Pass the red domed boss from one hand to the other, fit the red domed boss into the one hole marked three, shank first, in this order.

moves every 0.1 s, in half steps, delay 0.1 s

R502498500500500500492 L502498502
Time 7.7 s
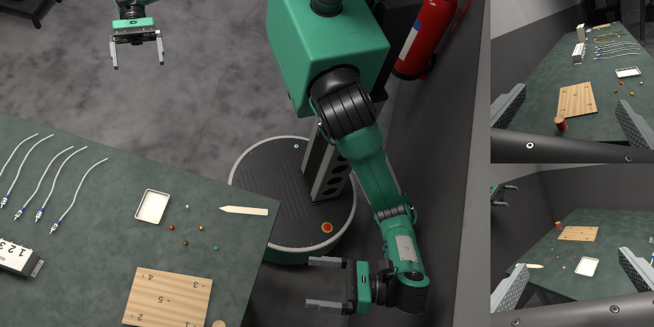C560 R438733460518525405402498481110e467759586 L542744319402514514519542589110e617795380

R508512479504494502500
R518536442511484509487
R525552416517478512500
R525556408519478512491
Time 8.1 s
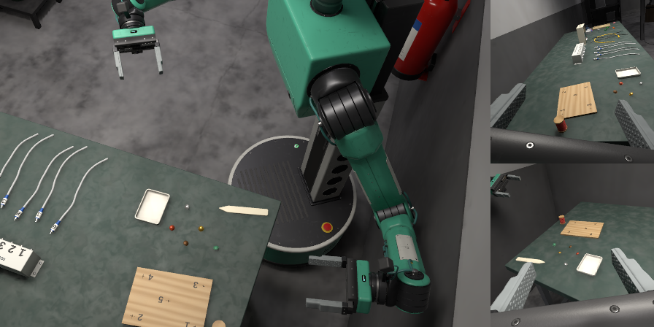C560 R440738452524530408404495473093e463760581 L542744320402514514519542589110e617795380

R527554412519478512500
R529554414519476512492
R527554414517476512500
R525554414517478514491
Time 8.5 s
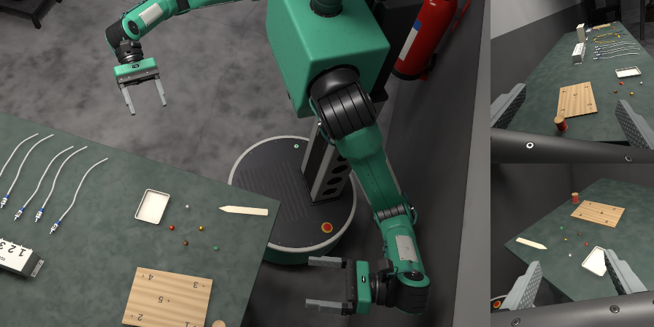C560 R445750433536545418411493456076e454761562 L542744319402514514519541589110e617795380

R525554416519478514500
R525554416519478512492
R523554416517478512500
R522552418517478514492
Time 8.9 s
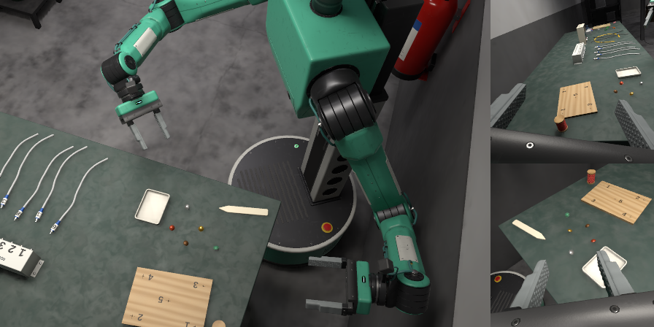C560 R450762414545558432420492440059e448759540 L542745319402514514519541589110e617795381

R522552418519478514500
R523554416519478514491 L502498502
R522552418517478512500
R522552418517478512492e516466381
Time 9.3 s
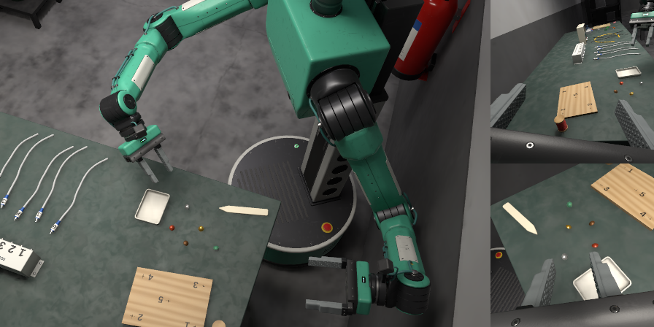C560 R455774396549570449432494427042e447755516 L542745319402514514519541589110e617795381

R520552418517478514500
R520552418517478514500
R517556435515482512500
R512562461509490509500
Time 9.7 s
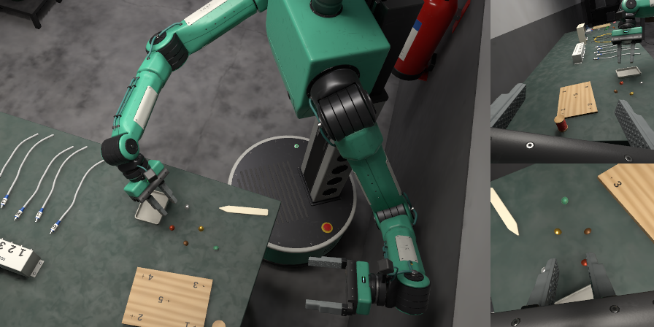C560 R459786378551580467446499416034e453748489 L542745319402514514519541589110e617795381

R504550484504496504500
R500522498500500502497
hold
R502498502 L502498502
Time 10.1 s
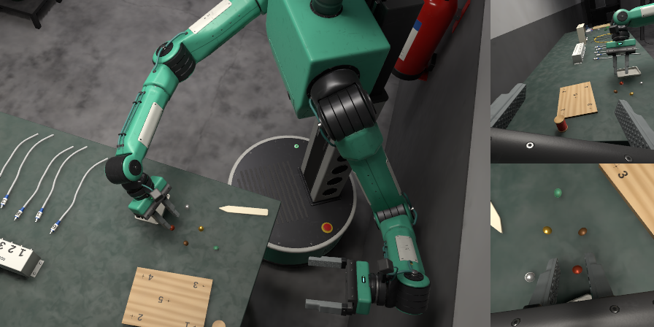C560 R460795374550582471449500414031e459748479 L542745319402514514519541589110e617795381

hold
hold
hold
hold
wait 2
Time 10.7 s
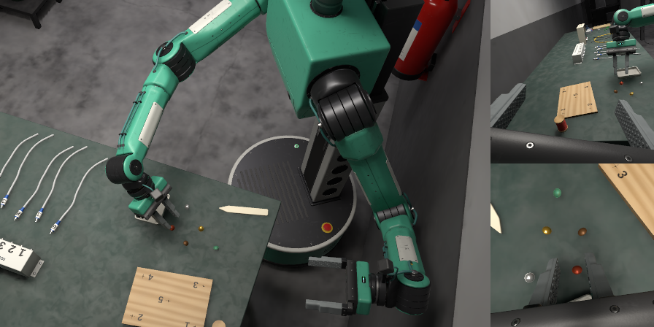C560 R460795374549582471449500414031e458748480 L542745319402514514519541589110e617795381

R502494504
hold
R502496504
hold
hold
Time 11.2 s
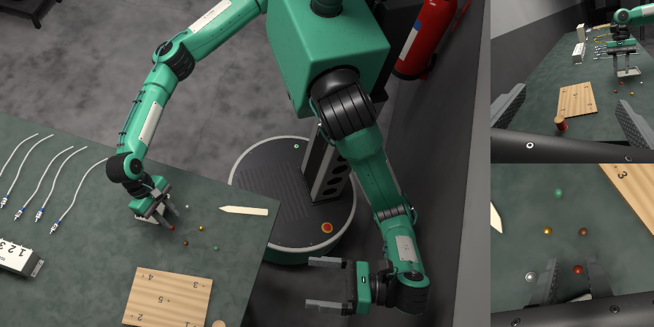C560 R460794374549582471449500414031e458748480 L542745319402514514519541589110e617795381

R500520502500502500500
R500540500500506500497
R500548498500506500500
R500544498500506500500
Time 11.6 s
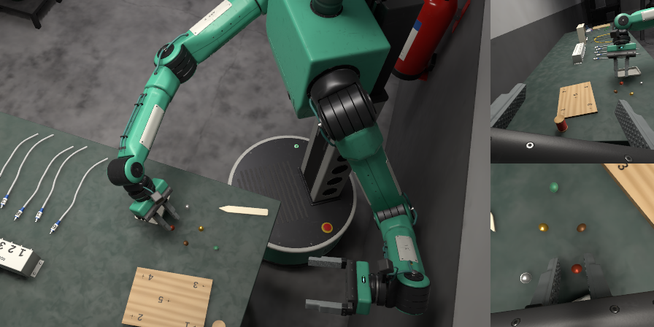C560 R460800374549582470447500415028e459750480 L542745319402514514519541589110e617795381

R500536502
R502526502
R500512502498502502500
hold
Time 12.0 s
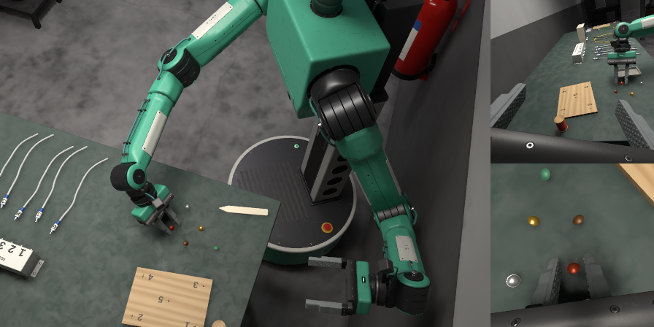C560 R460807374548582469445500417029e462754479 L542745319402514514519541589110e617795381

hold
hold
R502500502
R502498502500500500494
hold
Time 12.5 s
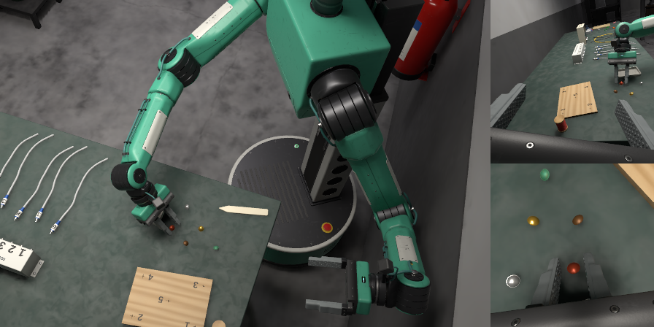C560 R460807374548582468444500417028e461754480 L542745319402514514519541589110e617795381

hold
hold
R500498502500500500494
Re498492496
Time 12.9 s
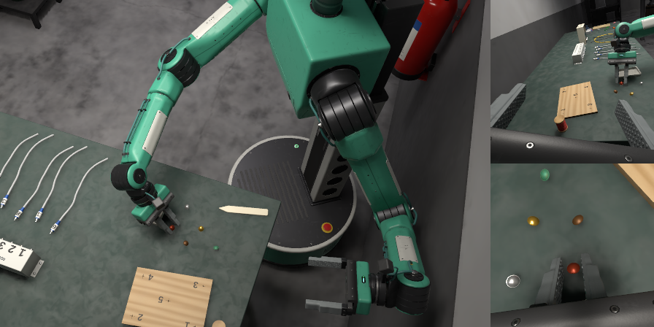C560 R460807374548582468445500417017e461754480 L542745319402514514519541589110e617795381

R502498502500500502494
hold
hold
hold
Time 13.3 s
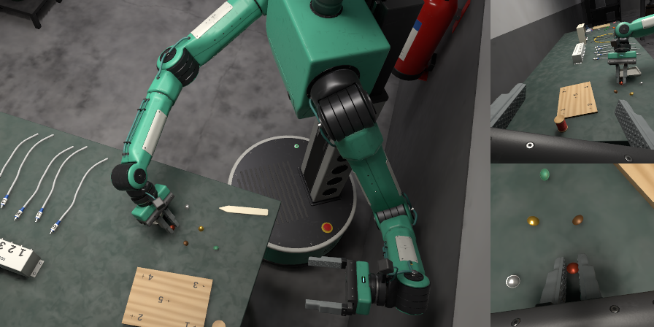C560 R460807374548582468445500417015e461753480 L542745319402514514519541589110e617795381

R502488502501490512495
R502478504502480522504
R504480504501474528500
R504488504501474528500
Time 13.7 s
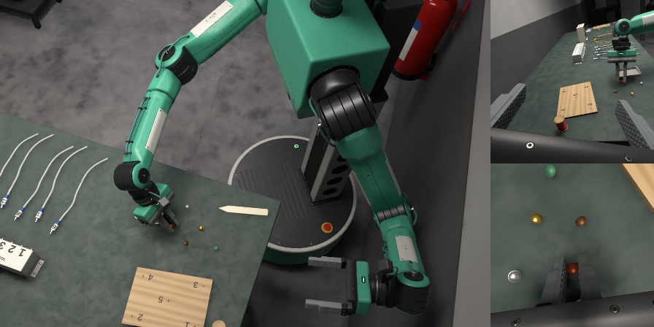C560 R460804374541587473453495412015e460751479 L542745319402514514519541589110e617795381

R504494504503474528500
R502498504503474528500
R504500504501474528500
R501498506501474528500
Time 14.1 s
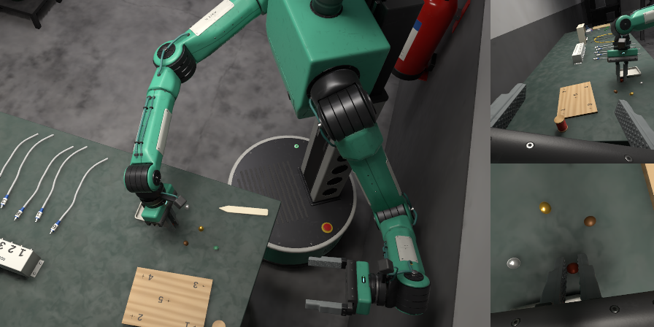C560 R460804374527594481473488404015e459746477 L542745319402514514519541589110e617795381

R499498506501476528500
R502498504503476528500
R502498504503474528500e499474488
R502498502501474528500
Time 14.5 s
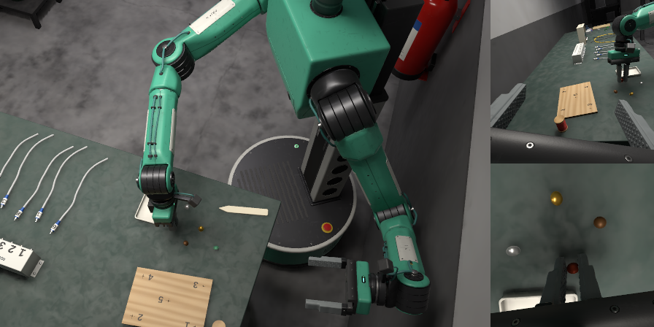C560 R460804375510599486494486401015e459742476 L542745319402514514519541589110e617795381

R500498502501474528500
R502496504501474528500
R502496504501474528500
R502496502503476528500
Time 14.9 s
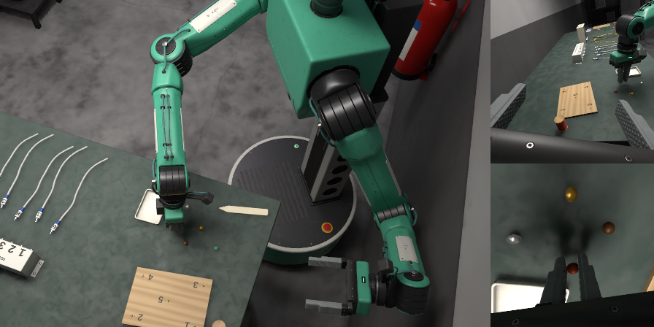C560 R460804375491599487516488402015e458738475 L542745319402514514519541589110e617795381

R502500502503476528500
R502504502501474528500
R500514502501474528500e503486492
R500520504501476526500
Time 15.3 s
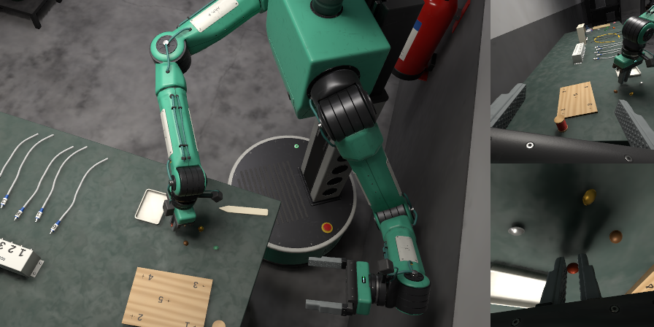C560 R460805375473595485536495407015e458734473 L542745319402514514519541589110e617795381

R502514502500486516500
hold
hold
R500502502500500500500
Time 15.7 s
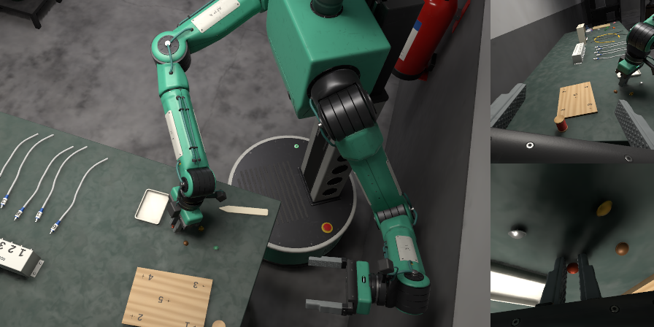C560 R460807375465592483544500410015e458733472 L542745319402514514519541589110e617795381

hold
R500500502
R500498502500500500515
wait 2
R502498504
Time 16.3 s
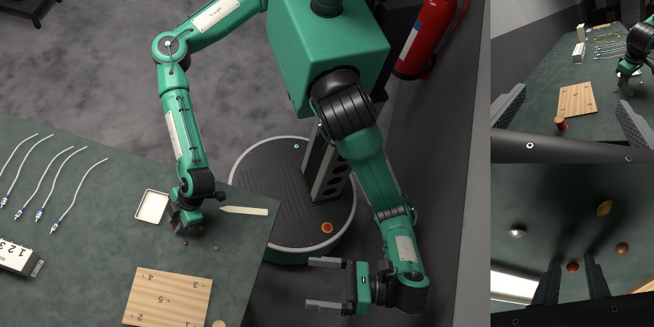C560 R459807375465592483545500411030e458733472 L542745319402514514519541589110e617795381

hold
hold
hold
R502478504498502498500
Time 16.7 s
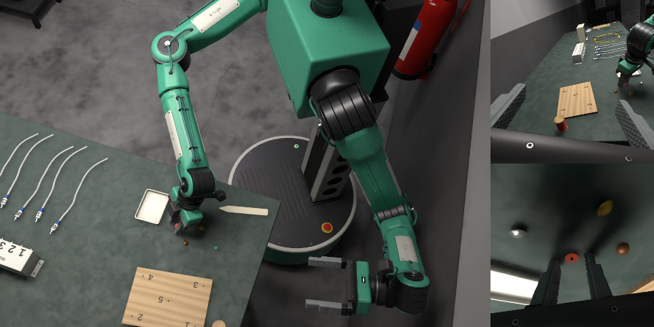C560 R459807375465592483545500410030e458733472 L542745319402514514519541589110e617795381

R503460506497506494500
R505466511495516487500
R511486513492524481500
R513498513490526477500e490514521
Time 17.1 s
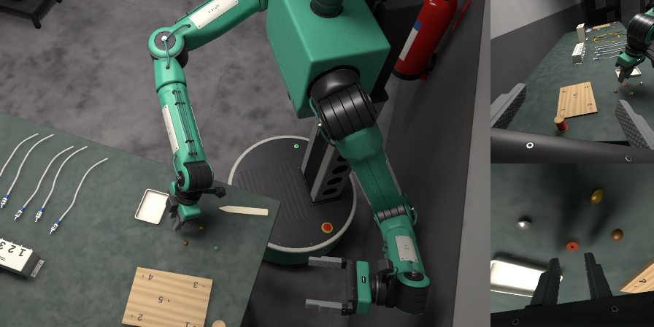C560 R460802376470594483537495407030e456731474 L542745319402514514519541589110e617795381

R511500513490528477500
R511498513490528477500
R511498515490528477500
R511498515488528475500
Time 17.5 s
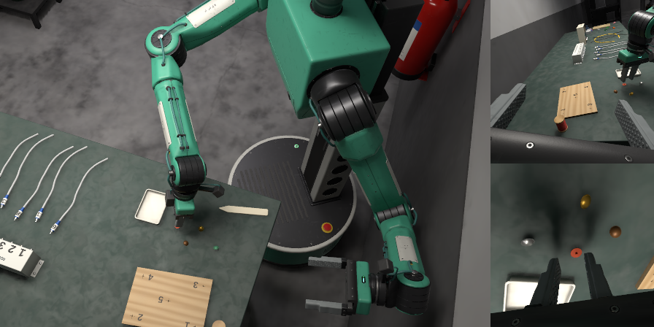C560 R462802379482597481515484403030e454735479 L542745319402514514519541589110e617795380

R511498513488528477500
R511498513490526477500
R511496513490526475500
R511496511490528475500
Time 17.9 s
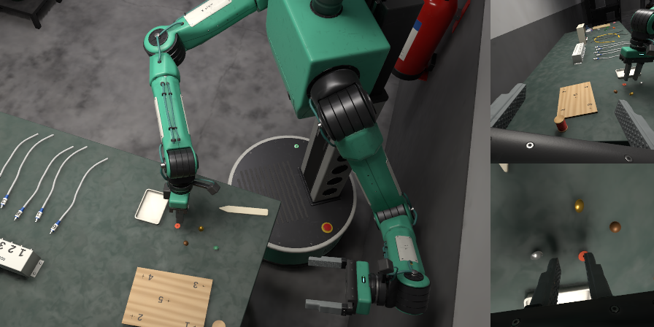C560 R464802381495597476492476403030e452741485 L542745319402514514519541589110e617795380

R509498509490528477500e495522526
R507498507490528477500
R504496504488528477500
R504496502488528477500
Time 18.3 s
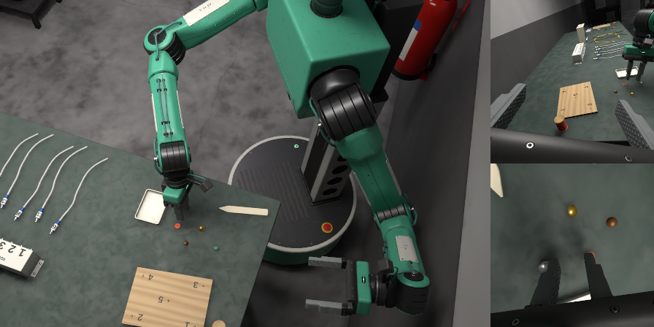C560 R466801383506595469467473410030e451746491 L542745319402514514519541589110e617795380

R502496498490528477500
R500496496490526477500
R499496494490526477500
R497496492490528477500
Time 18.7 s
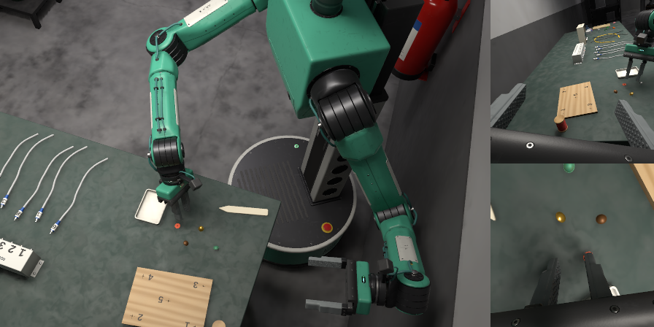C560 R466801382515590460445474421030e452753496 L542745319402514514519541589110e617795380

R495494489488528477500e507522513
R495494489488528477500
R495494489488528477500
R495496489490528477500
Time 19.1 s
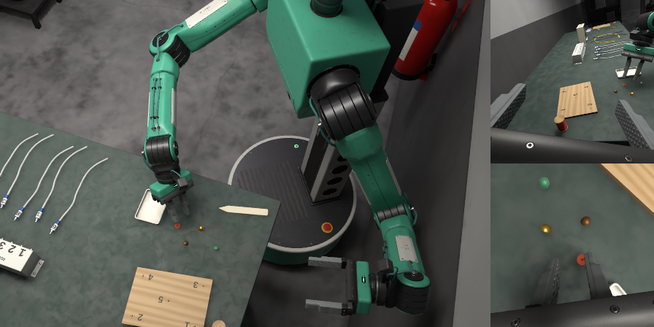C560 R465800379521584450426480436030e453758499 L542745319402514514519541589110e617795381

R493494489490526477500
R495494489488526477500
R495494489488528477500
R495494489490528477500
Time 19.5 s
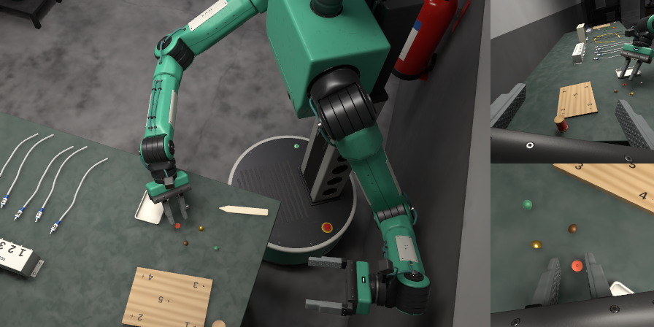C560 R463800377523576439412490454030e456764502 L542745319402514514519541589110e617795381

R495494491490526479500
R494496495493516487500
hold
hold
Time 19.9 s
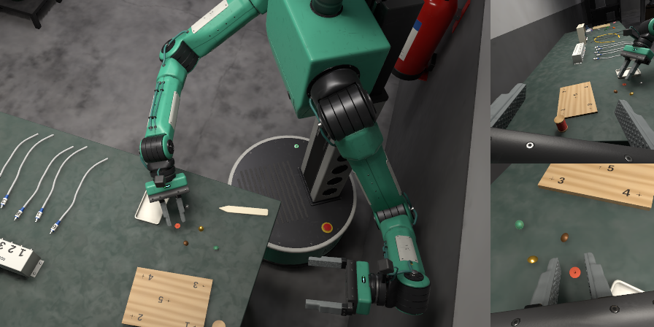C560 R462799375523570432405500468030e459770504 L542745319402514514519541589110e617795381

hold
R504512500
R504524500e504506498
R504528500e504506498
R502524502
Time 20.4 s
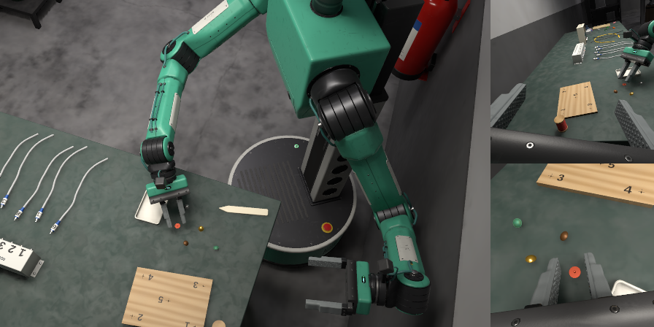C560 R462802374523569432405500468030e459770504 L542745319402514514519541589110e617795381

R502518502
R502514502
hold
hold
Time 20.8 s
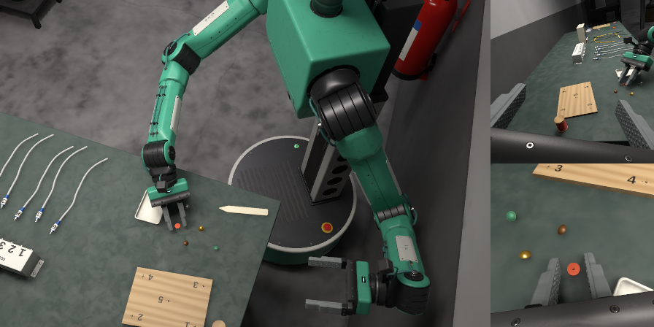C560 R462807374523569432405500468030e460772504 L542745319402514514519541589110e617795381

R502498502
R500496502500500500493
hold
hold
hold
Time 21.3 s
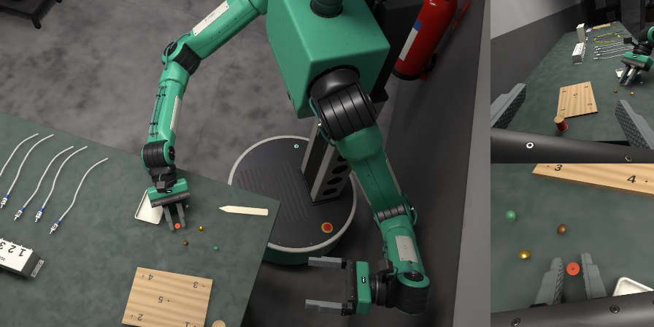C560 R462807374523569432405500468023e460772504 L542745319402514514519541589110e617795381

R502498502500500500494
hold
R502498502500500500494
hold
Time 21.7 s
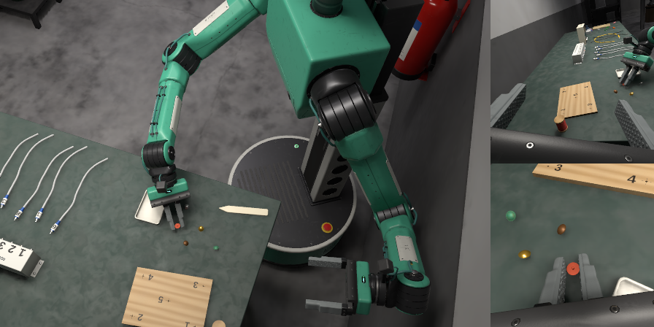C560 R462807374523569432405500468017e460772504 L542745319402514514519541589110e617795381

hold
hold
R502466504498500500495
R501438506496498500504
R502432516492492503500
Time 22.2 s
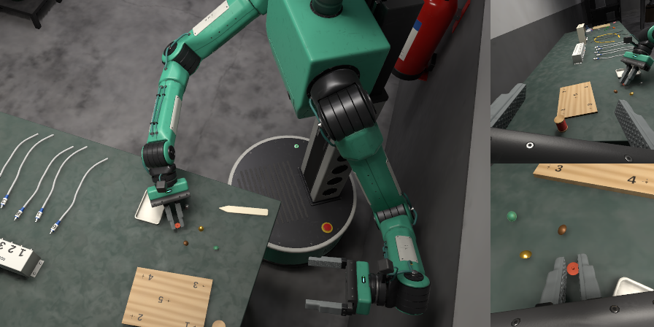C560 R462804375523569431405500468015e460771504 L542745319402514514519541589110e617795381

R505442531483486504500 L497498508502502500495
R506448541476482504500e491506551 L473504533512508503500
R507452547474478503500 L444510561523516508495
R507454549471476505500 L430514573529520509500
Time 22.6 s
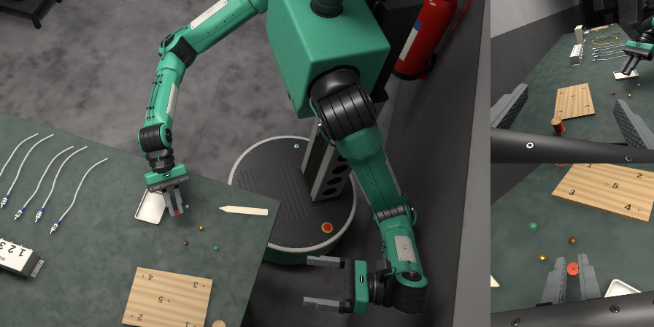C560 R463791380527562426408494460015e457770512 L540745322402513517521538590105e617796381

R507456549471476505500 L428514575529520509495
R507454549471476505500 L432514574529520509500
R509454551471476505500 L432514574529520511495
R509454551471476505500 L434512574529520509500
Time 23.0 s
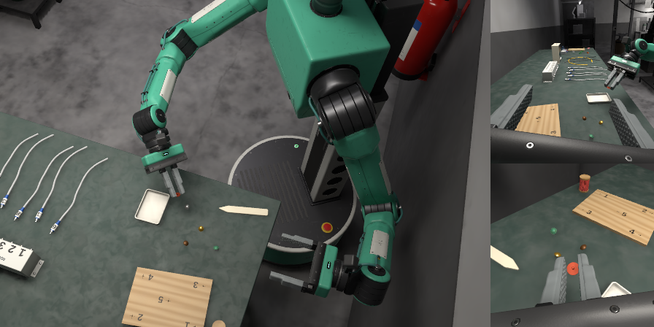C560 R464782390539547421417480448015e458774523 L524749337406501533532520592095e610801388

R509454551472476503500 L434508576529520509494
R507454551472476503500 L438506578529520509500
R509456551471476505500 L444502581527518509496
R509456551471476505500 L447498583527518509500
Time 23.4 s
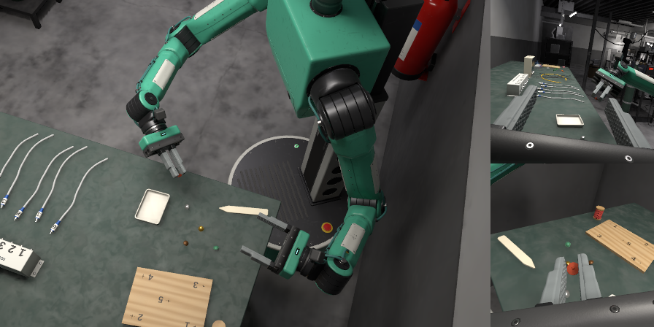C560 R466771402553530420429464439015e461779532 L508751355413483546547501588080e600807398

R509456551473476505500 L451494586527518509495
R509454553473476505500 L457490592525518509500
R509454553471476505500 L460486595525518507496
R509454555471476505500 L464480597525518507500
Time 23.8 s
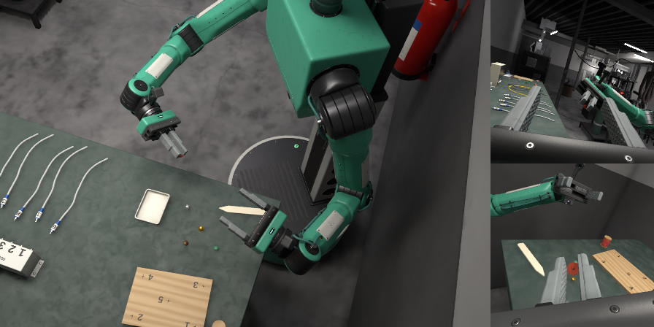C560 R467763411564518425440451437015e463781535 L499750371420470552557489582075e594810407

R509456553471476505500 L468478597525516509496e469506571
R509458553471476505500 L470476601523516508500e470502579
R507456555471476505500 L471474604523516506496e472496580
R507456555473476505500 L474474602523518506500e492492559
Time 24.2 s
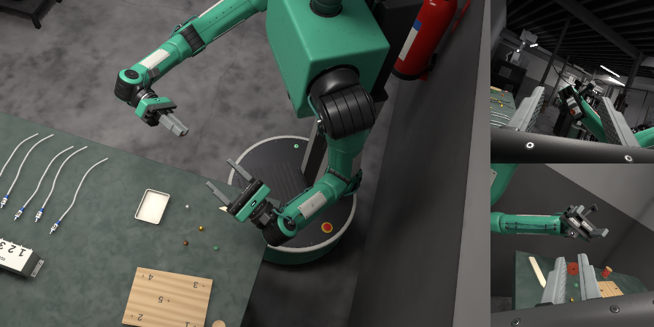C560 R468754423576505435453435440015e465783536 L491746391429455554567478570067e588811422

R509456555473476505500 L474474602525518509495e508490539
R509456553471476505500 L472476600523516508500e521492514
R509458555471476505500 L472476598523516506496e520496500
R509458555471476505500 L472478596522516504500e511500493
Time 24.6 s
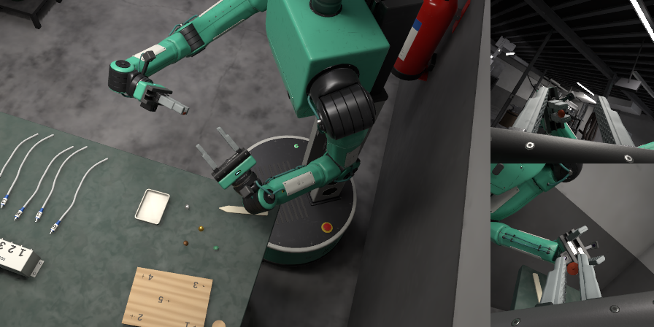C560 R469745434586496448465422448015e465783536 L485740413439441553577471557058e589809432

R509456555471474505500 L472480594518514506500e496502502
R509456555471474505500 L469482585512508503500e483502506
R507460551475478506500 L468484575508506501500e479506494
R505476533484486502500 L469484567e473508493
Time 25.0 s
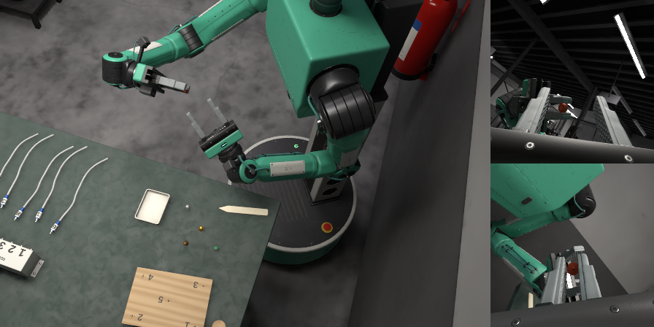C560 R470736446594490466477411461015e464783534 L478736432446432549583467544054e588809433

L470488557e471508489
L480494534e479506488
Le491502489
L502500500
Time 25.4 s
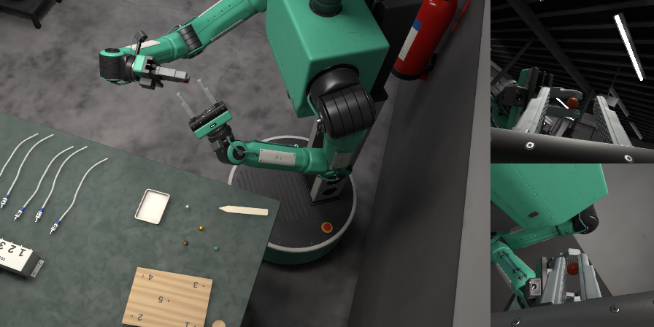C560 R470733451596489473480408467015e464782533 L472733444447431549584466542054e584810432

hold
hold
hold
R502498498
R504498496
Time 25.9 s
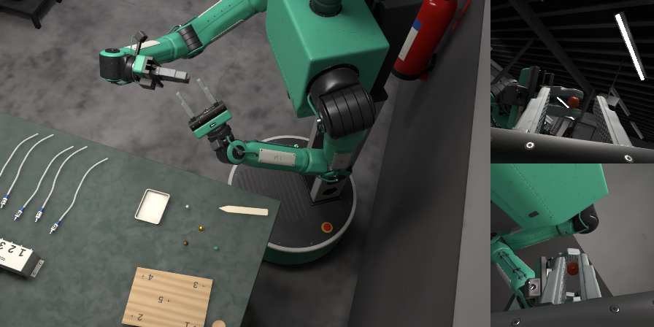C560 R471733450596489472480408466015e464782533 L472733444447431549584466543054e584810431

hold
hold
R502500500
hold
L502494504500500502493
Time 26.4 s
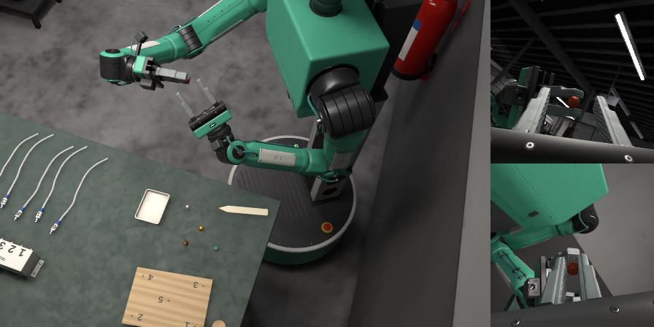C560 R471733450596489472480408466015e464782533 L472733444447431549584466543054e584810431

L499486508
L499484512
R502498500 L499490510500500500493
L499496506
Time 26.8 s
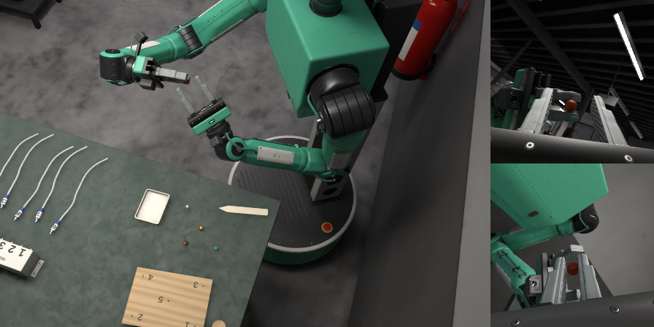C560 R471733450596489472480408466015e464782533 L471731446447431549584466543040e582810431

L500498502500500500493
hold
L502498500500500500493
hold
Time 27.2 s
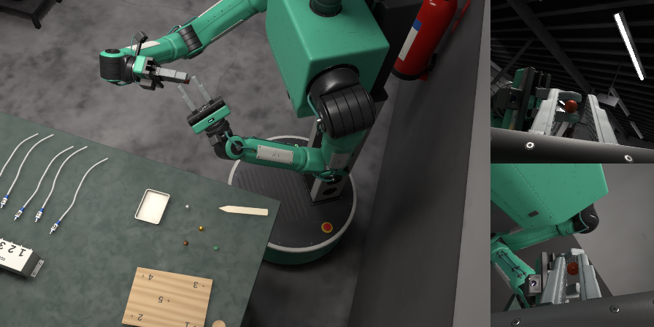C560 R471733450595489472480408466015e464782533 L471731446447431549584466543026e582810432

L504498500500500500493
hold
L502500500500500500493
hold
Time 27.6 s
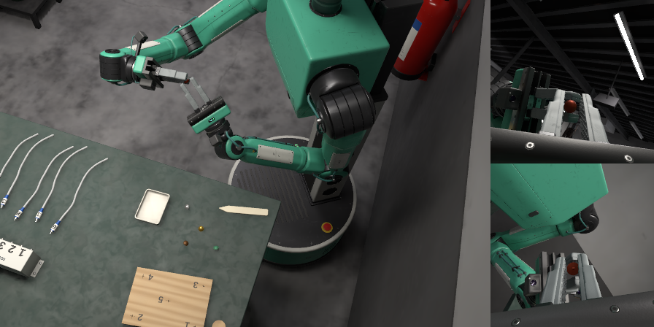C560 R471733450596489472480408466015e464782533 L471731446447431549584466543015e582810432

L502498500500500500494
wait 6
L504498500
hold
hold
L504498500
hold
R502498500500500500519
hold
hold
hold
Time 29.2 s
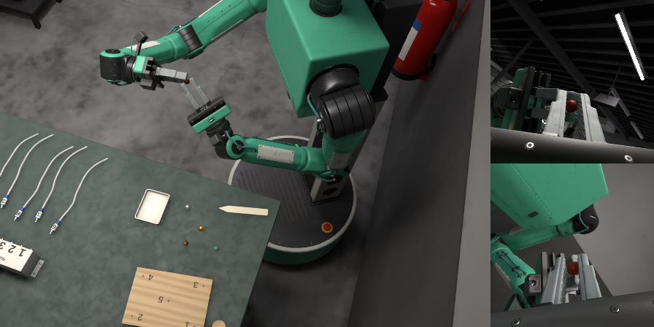C560 R471733450596489473480408466015e464782533 L471731446447431549584466543015e582810432

hold
hold
hold
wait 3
R500498504500500500511 L505500494
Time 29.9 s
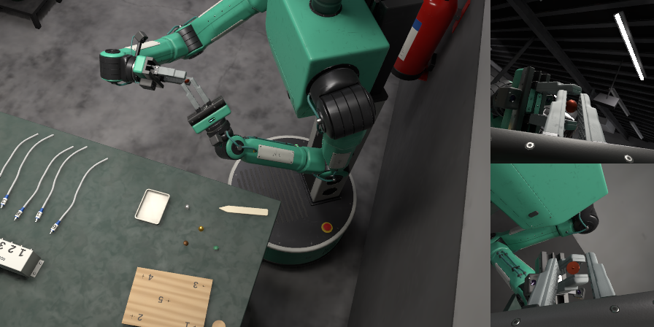C560 R471733450596489473480408466034e464782533 L471731446447431549584466543015e582810432

R488494523 L517506474
R478488542 L525514452498498496500
R482490534 L518528443495494487500
L503540446490490481500
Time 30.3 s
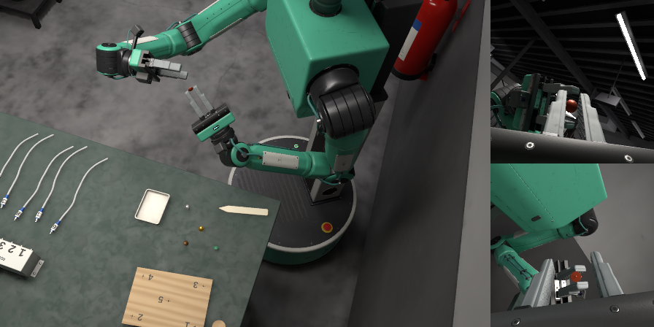C560 R467732456595489472480408466045e463781536 L474733439445433550583464544015e586811428

L495550447488486475500
L489552449487484471500
L489554451485484470500
L489554451485484470500e530492437
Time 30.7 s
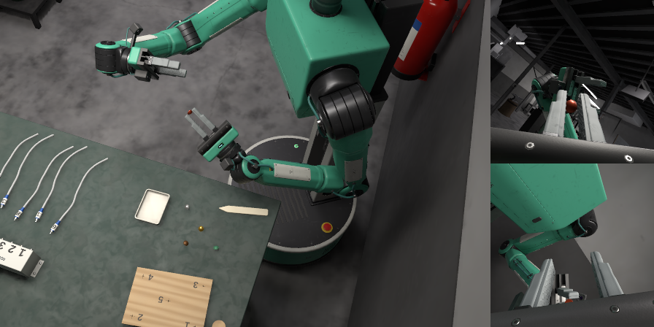C560 R467731456595489473480408466045e463781537 L472743428429450549570454555015e594810416

L489554451485484470500e528490443
L489554451487484471500
L489554451487484469500
L491554451485484468500
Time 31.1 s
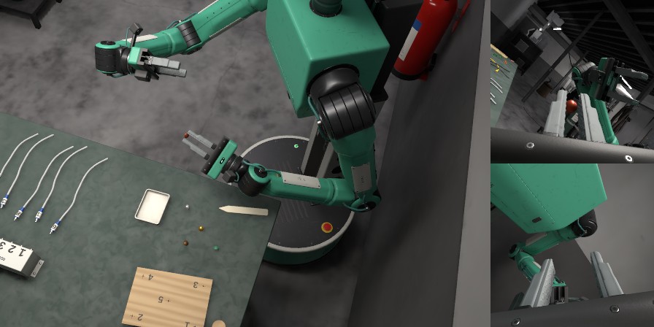C560 R467731456596489473480408466045e463781537 L469755418415472544552447567015e601808404

L493554451485484470500
L495554449485486470500
L497550445485486468500
L502546444485484468500
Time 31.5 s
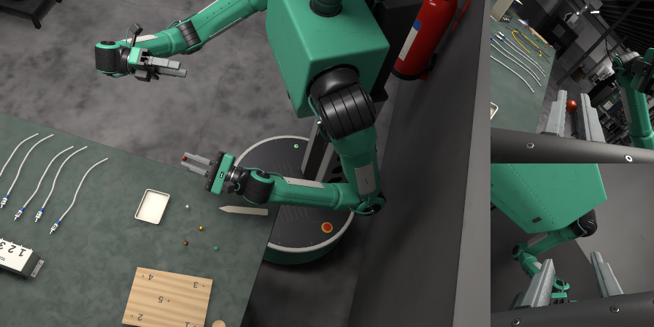C560 R467731456596489473480408466045e463781537 L468767407407497536532446578015e603807400

L506542440485484470500
L512540439485484470500
L517536435487484469500
L521532434487484469500
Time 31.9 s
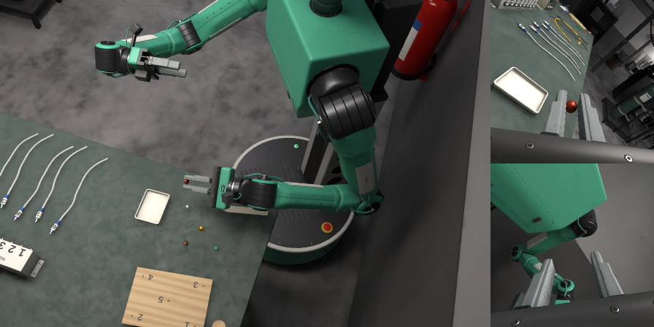C560 R467731456596489473480408466045e463781537 L469776394405521524510450586015e602807401

L525526430485486470500
L531524429485486470500
L533522427485484470500
L536520425485484468500
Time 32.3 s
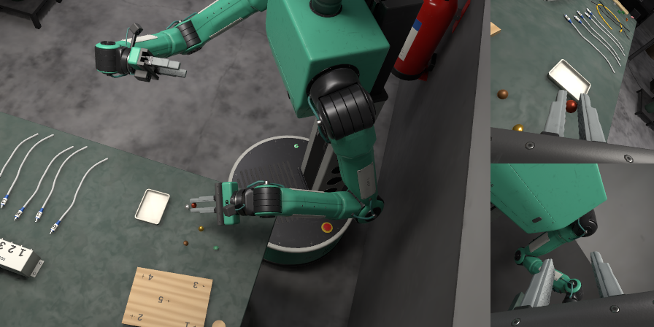C560 R467731456596489473480408466045e463781537 L475782378411544510490459591015e601807395

L536520425485486468500
L538520425485486470500
L538520423485484470500
L538518423485484470500
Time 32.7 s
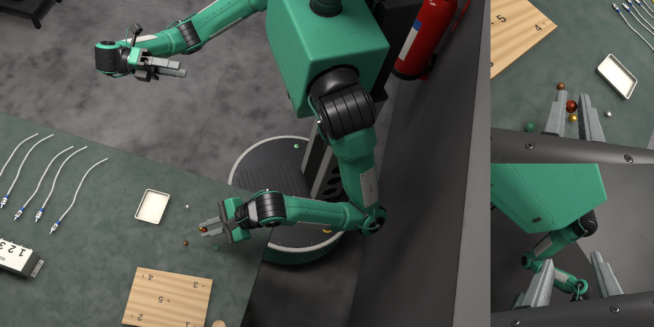C560 R467731456596489473480408466045e463781537 L482787362422563495472473592015e600805384

L538516425485484468500
L540516426485486468500
L540518426485486468500
L537516431487486473500
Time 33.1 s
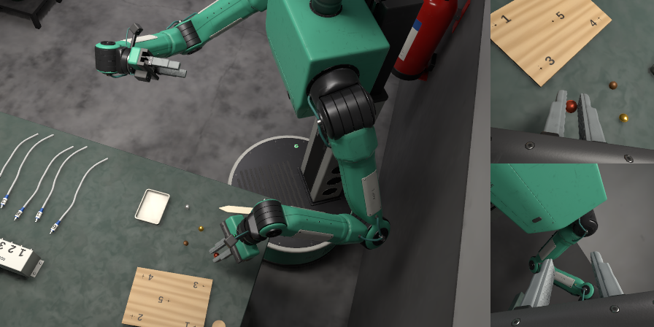C560 R467731456596489473480408466045e463781537 L491792344442579478457493590015e600799370

L524508458492490483500
L512500485
hold
hold
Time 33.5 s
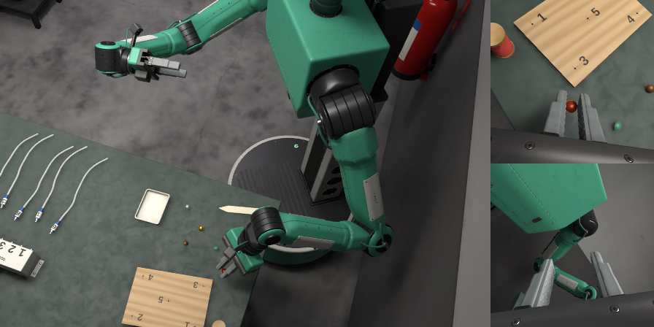C560 R467731456596489473480408466045e463781537 L494793338449582473452500588015e600798366

L500498504
hold
R502500504
hold
R502498504
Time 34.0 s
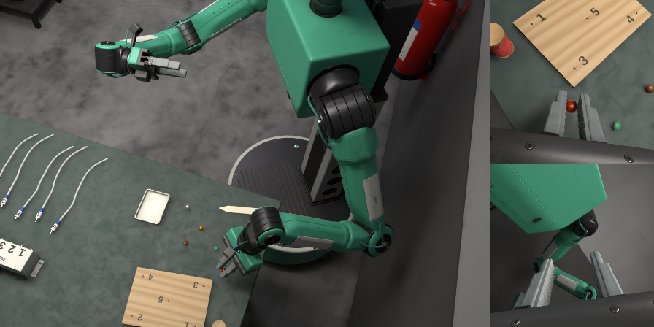C560 R467731456596489473480408466045e463781537 L494793338449582473452500588015e600798366

hold
hold
hold
L481514490
L460528480
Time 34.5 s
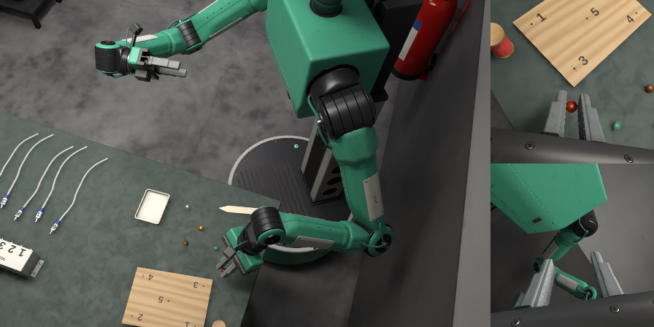C560 R467731456596489473480408466045e463781537 L494793338449582473452500588015e600798366

L450534475
L454530477498500500500
L471518487e472506497
Le488504503
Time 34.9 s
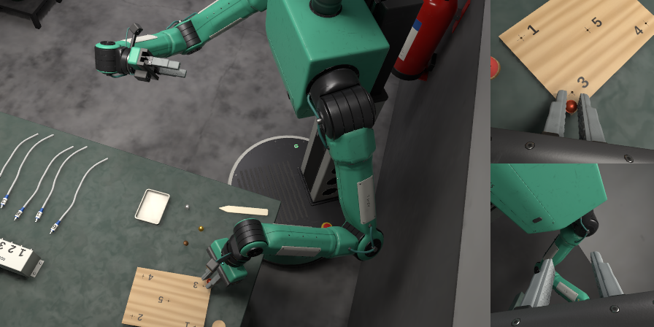C560 R467731456596489473480408466045e463781537 L484801332450582473452500588015e593799364

hold
hold
L502498500
hold
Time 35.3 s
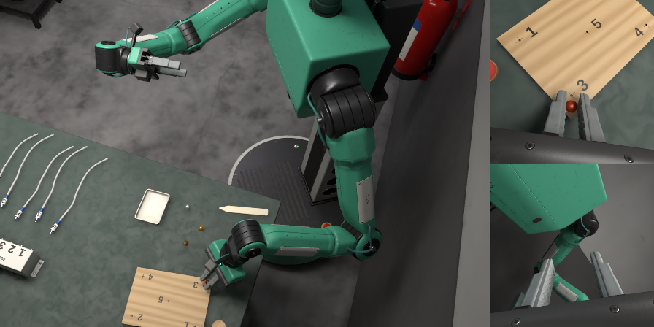C560 R467731456596489473480408466045e463781537 L483801332450582472452500588015e592799364

L496498498
L486498495
L485500492
L488502495
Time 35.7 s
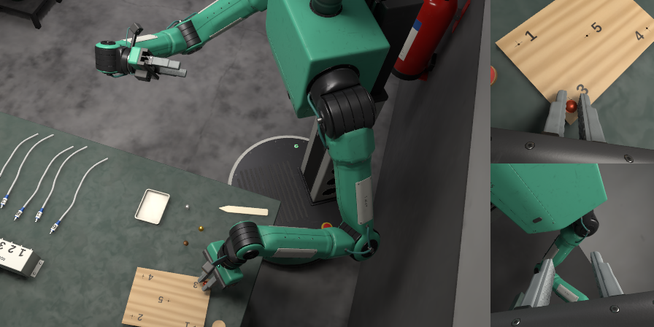C560 R467731456596489473480408466045e463781537 L482801331450582473452500588015e590799364

L494504499
L498502502
L502502502
hold
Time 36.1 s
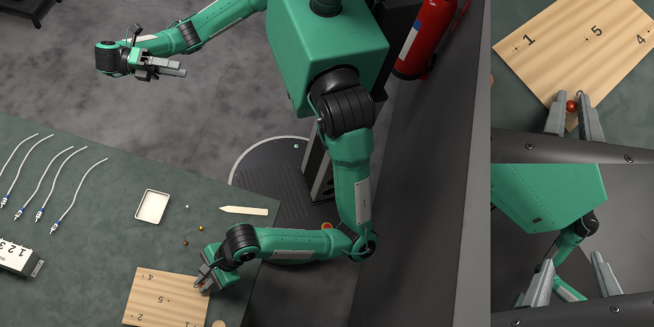C560 R467731456596489473480408466045e463781537 L480802330450582472452500588015e589799363

L502498502
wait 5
L500496504
hold
L502498502
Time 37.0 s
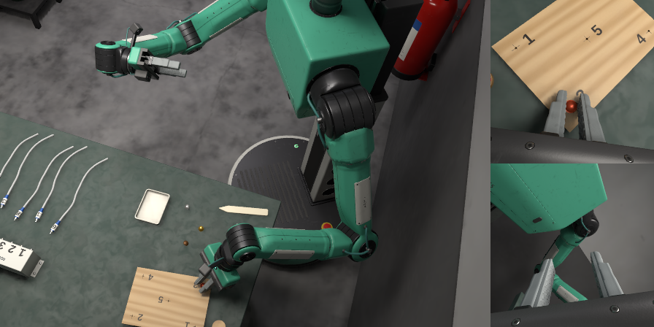C560 R467731456596489473480408466045e463781537 L480802331450582472452500588015e589799363

hold
hold
hold
L502500502
L502502502
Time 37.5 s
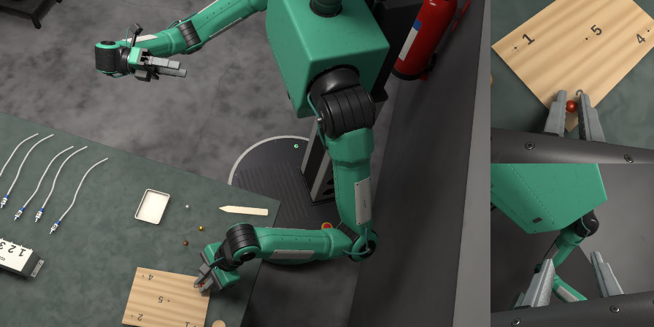C560 R467731456596489473480408466045e463781537 L480802331450582472452500588015e589799363

L502502502
L502504502
L502504500
L502504502
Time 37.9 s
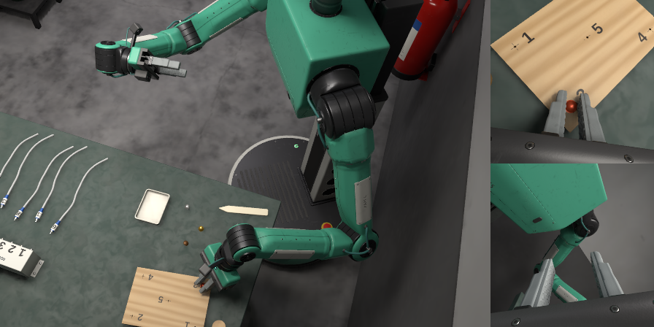C560 R467731456596489473480408466045e463781537 L480803331449582472452500588015e590799364

L502506502
hold
hold
L500502502
L500500500
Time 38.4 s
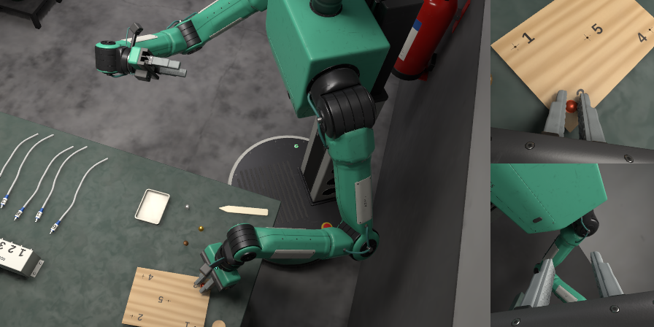C560 R467731456596489473480408466045e463781537 L480803331449581472452500588015e590799364

hold
L502500500
hold
hold
L502500502
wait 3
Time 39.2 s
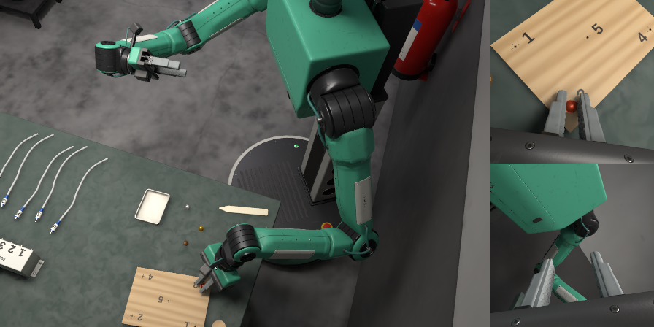C560 R467731456596489473480408466045e463781537 L480803331450582472452500588015e590799364

L500500502
hold
L500502502
L502504502
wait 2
L502500502
L502496502500500498510
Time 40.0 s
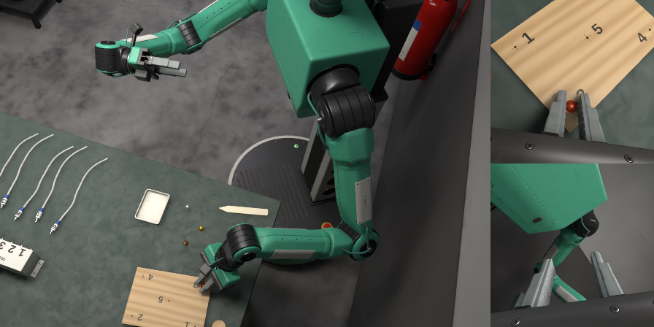C560 R467731456596489473480408466045e463781537 L480803331449581472452500588015e590799364

L502496502500500500506
hold
L502496502500500500500
L502494500500500500503
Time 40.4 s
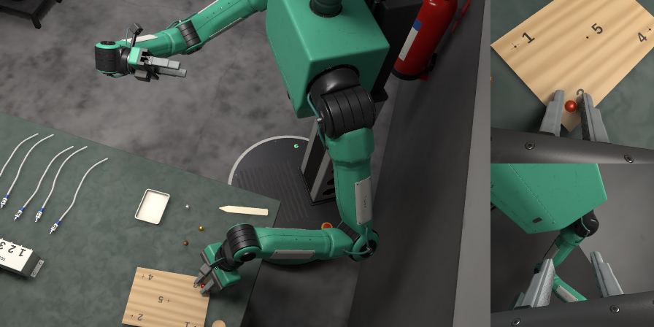C560 R467731456596489473480408466045e463781537 L480803331449582472452500588021e590799364

L500488500
L500480502
L502484502
hold
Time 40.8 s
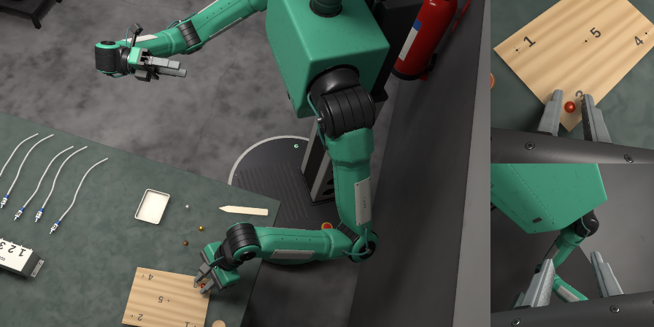C560 R467731456596489473480408466045e463781537 L480800331449582472452500588024e589799362

L502498502
hold
L502498502500500500493
hold
L502500502500500500493
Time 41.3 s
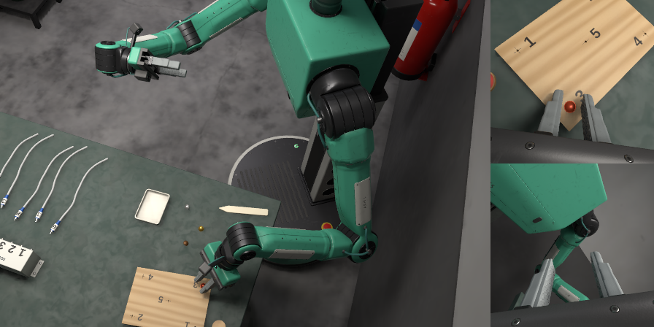C560 R467731456596489473480408466045e463781537 L480800331449582472452500588017e589799362

L502502502
L502504502500500500497
L502506502
L502508502500500500497
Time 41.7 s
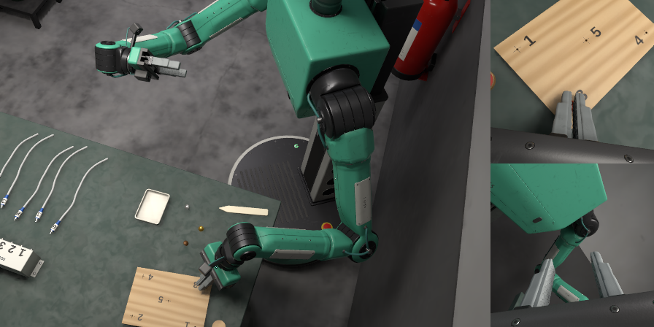C560 R467731456596489473480408466045e463781537 L480801331450582473452500588003e589799363

L502506502
hold
hold
L504478502
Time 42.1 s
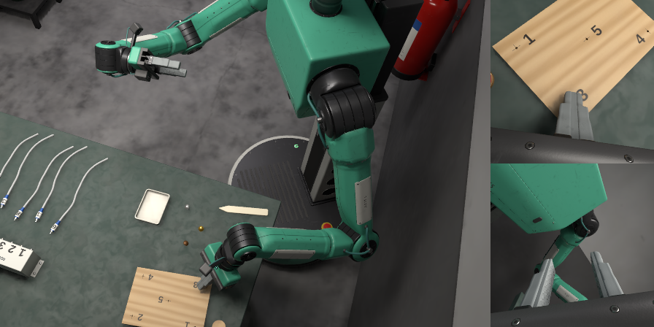C560 R467731456596489473480408466045e463781537 L480802331449582472452500588000e589799363

L508450505500500498525e482496482
L517422510e478492476
R502498504 L530410517500500500540e496472455
L540400520e520440420
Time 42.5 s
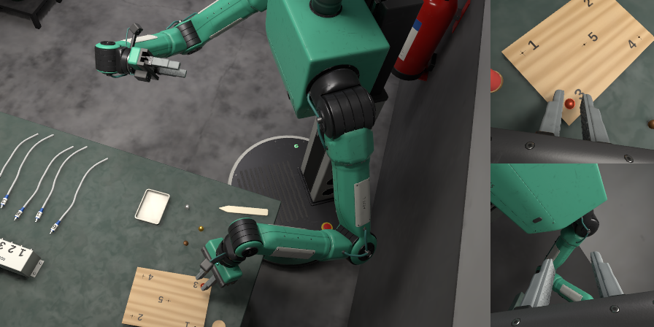C560 R467732456596489473480408466045e463781537 L482793332450582472452500588025e587798360

L540404520e530420404
L525438515e519442434
L509476507e505476474
L502496504e499496494
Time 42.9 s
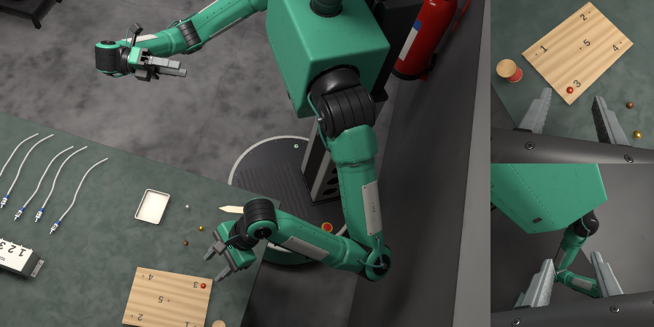C560 R467731456596489473480408466045e463781537 L489776335450582472452500588050e592785345

hold
hold
hold
hold
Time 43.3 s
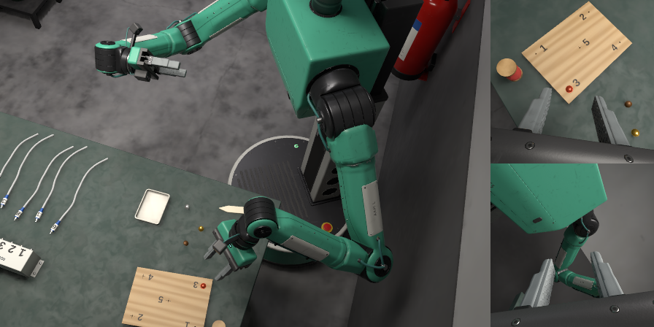C560 R467731456596489473480408466045e463781537 L489775336450582473452500588050e592785344

hold
hold
hold
hold
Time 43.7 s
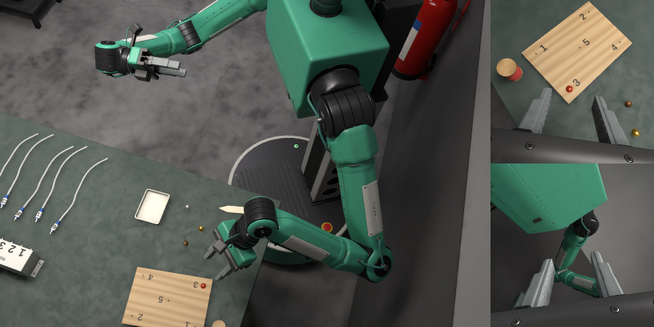C560 R467731456596489473480408466045e463781537 L489775336450582473452500588050e592785344

hold
hold
hold
hold
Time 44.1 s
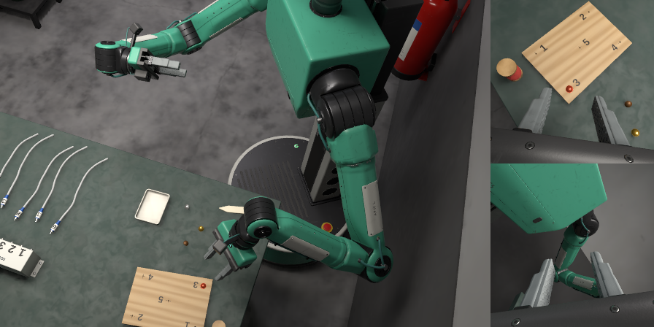C560 R467731456596489473480408466045e463781537 L489775336450582473452500588050e592785344

done
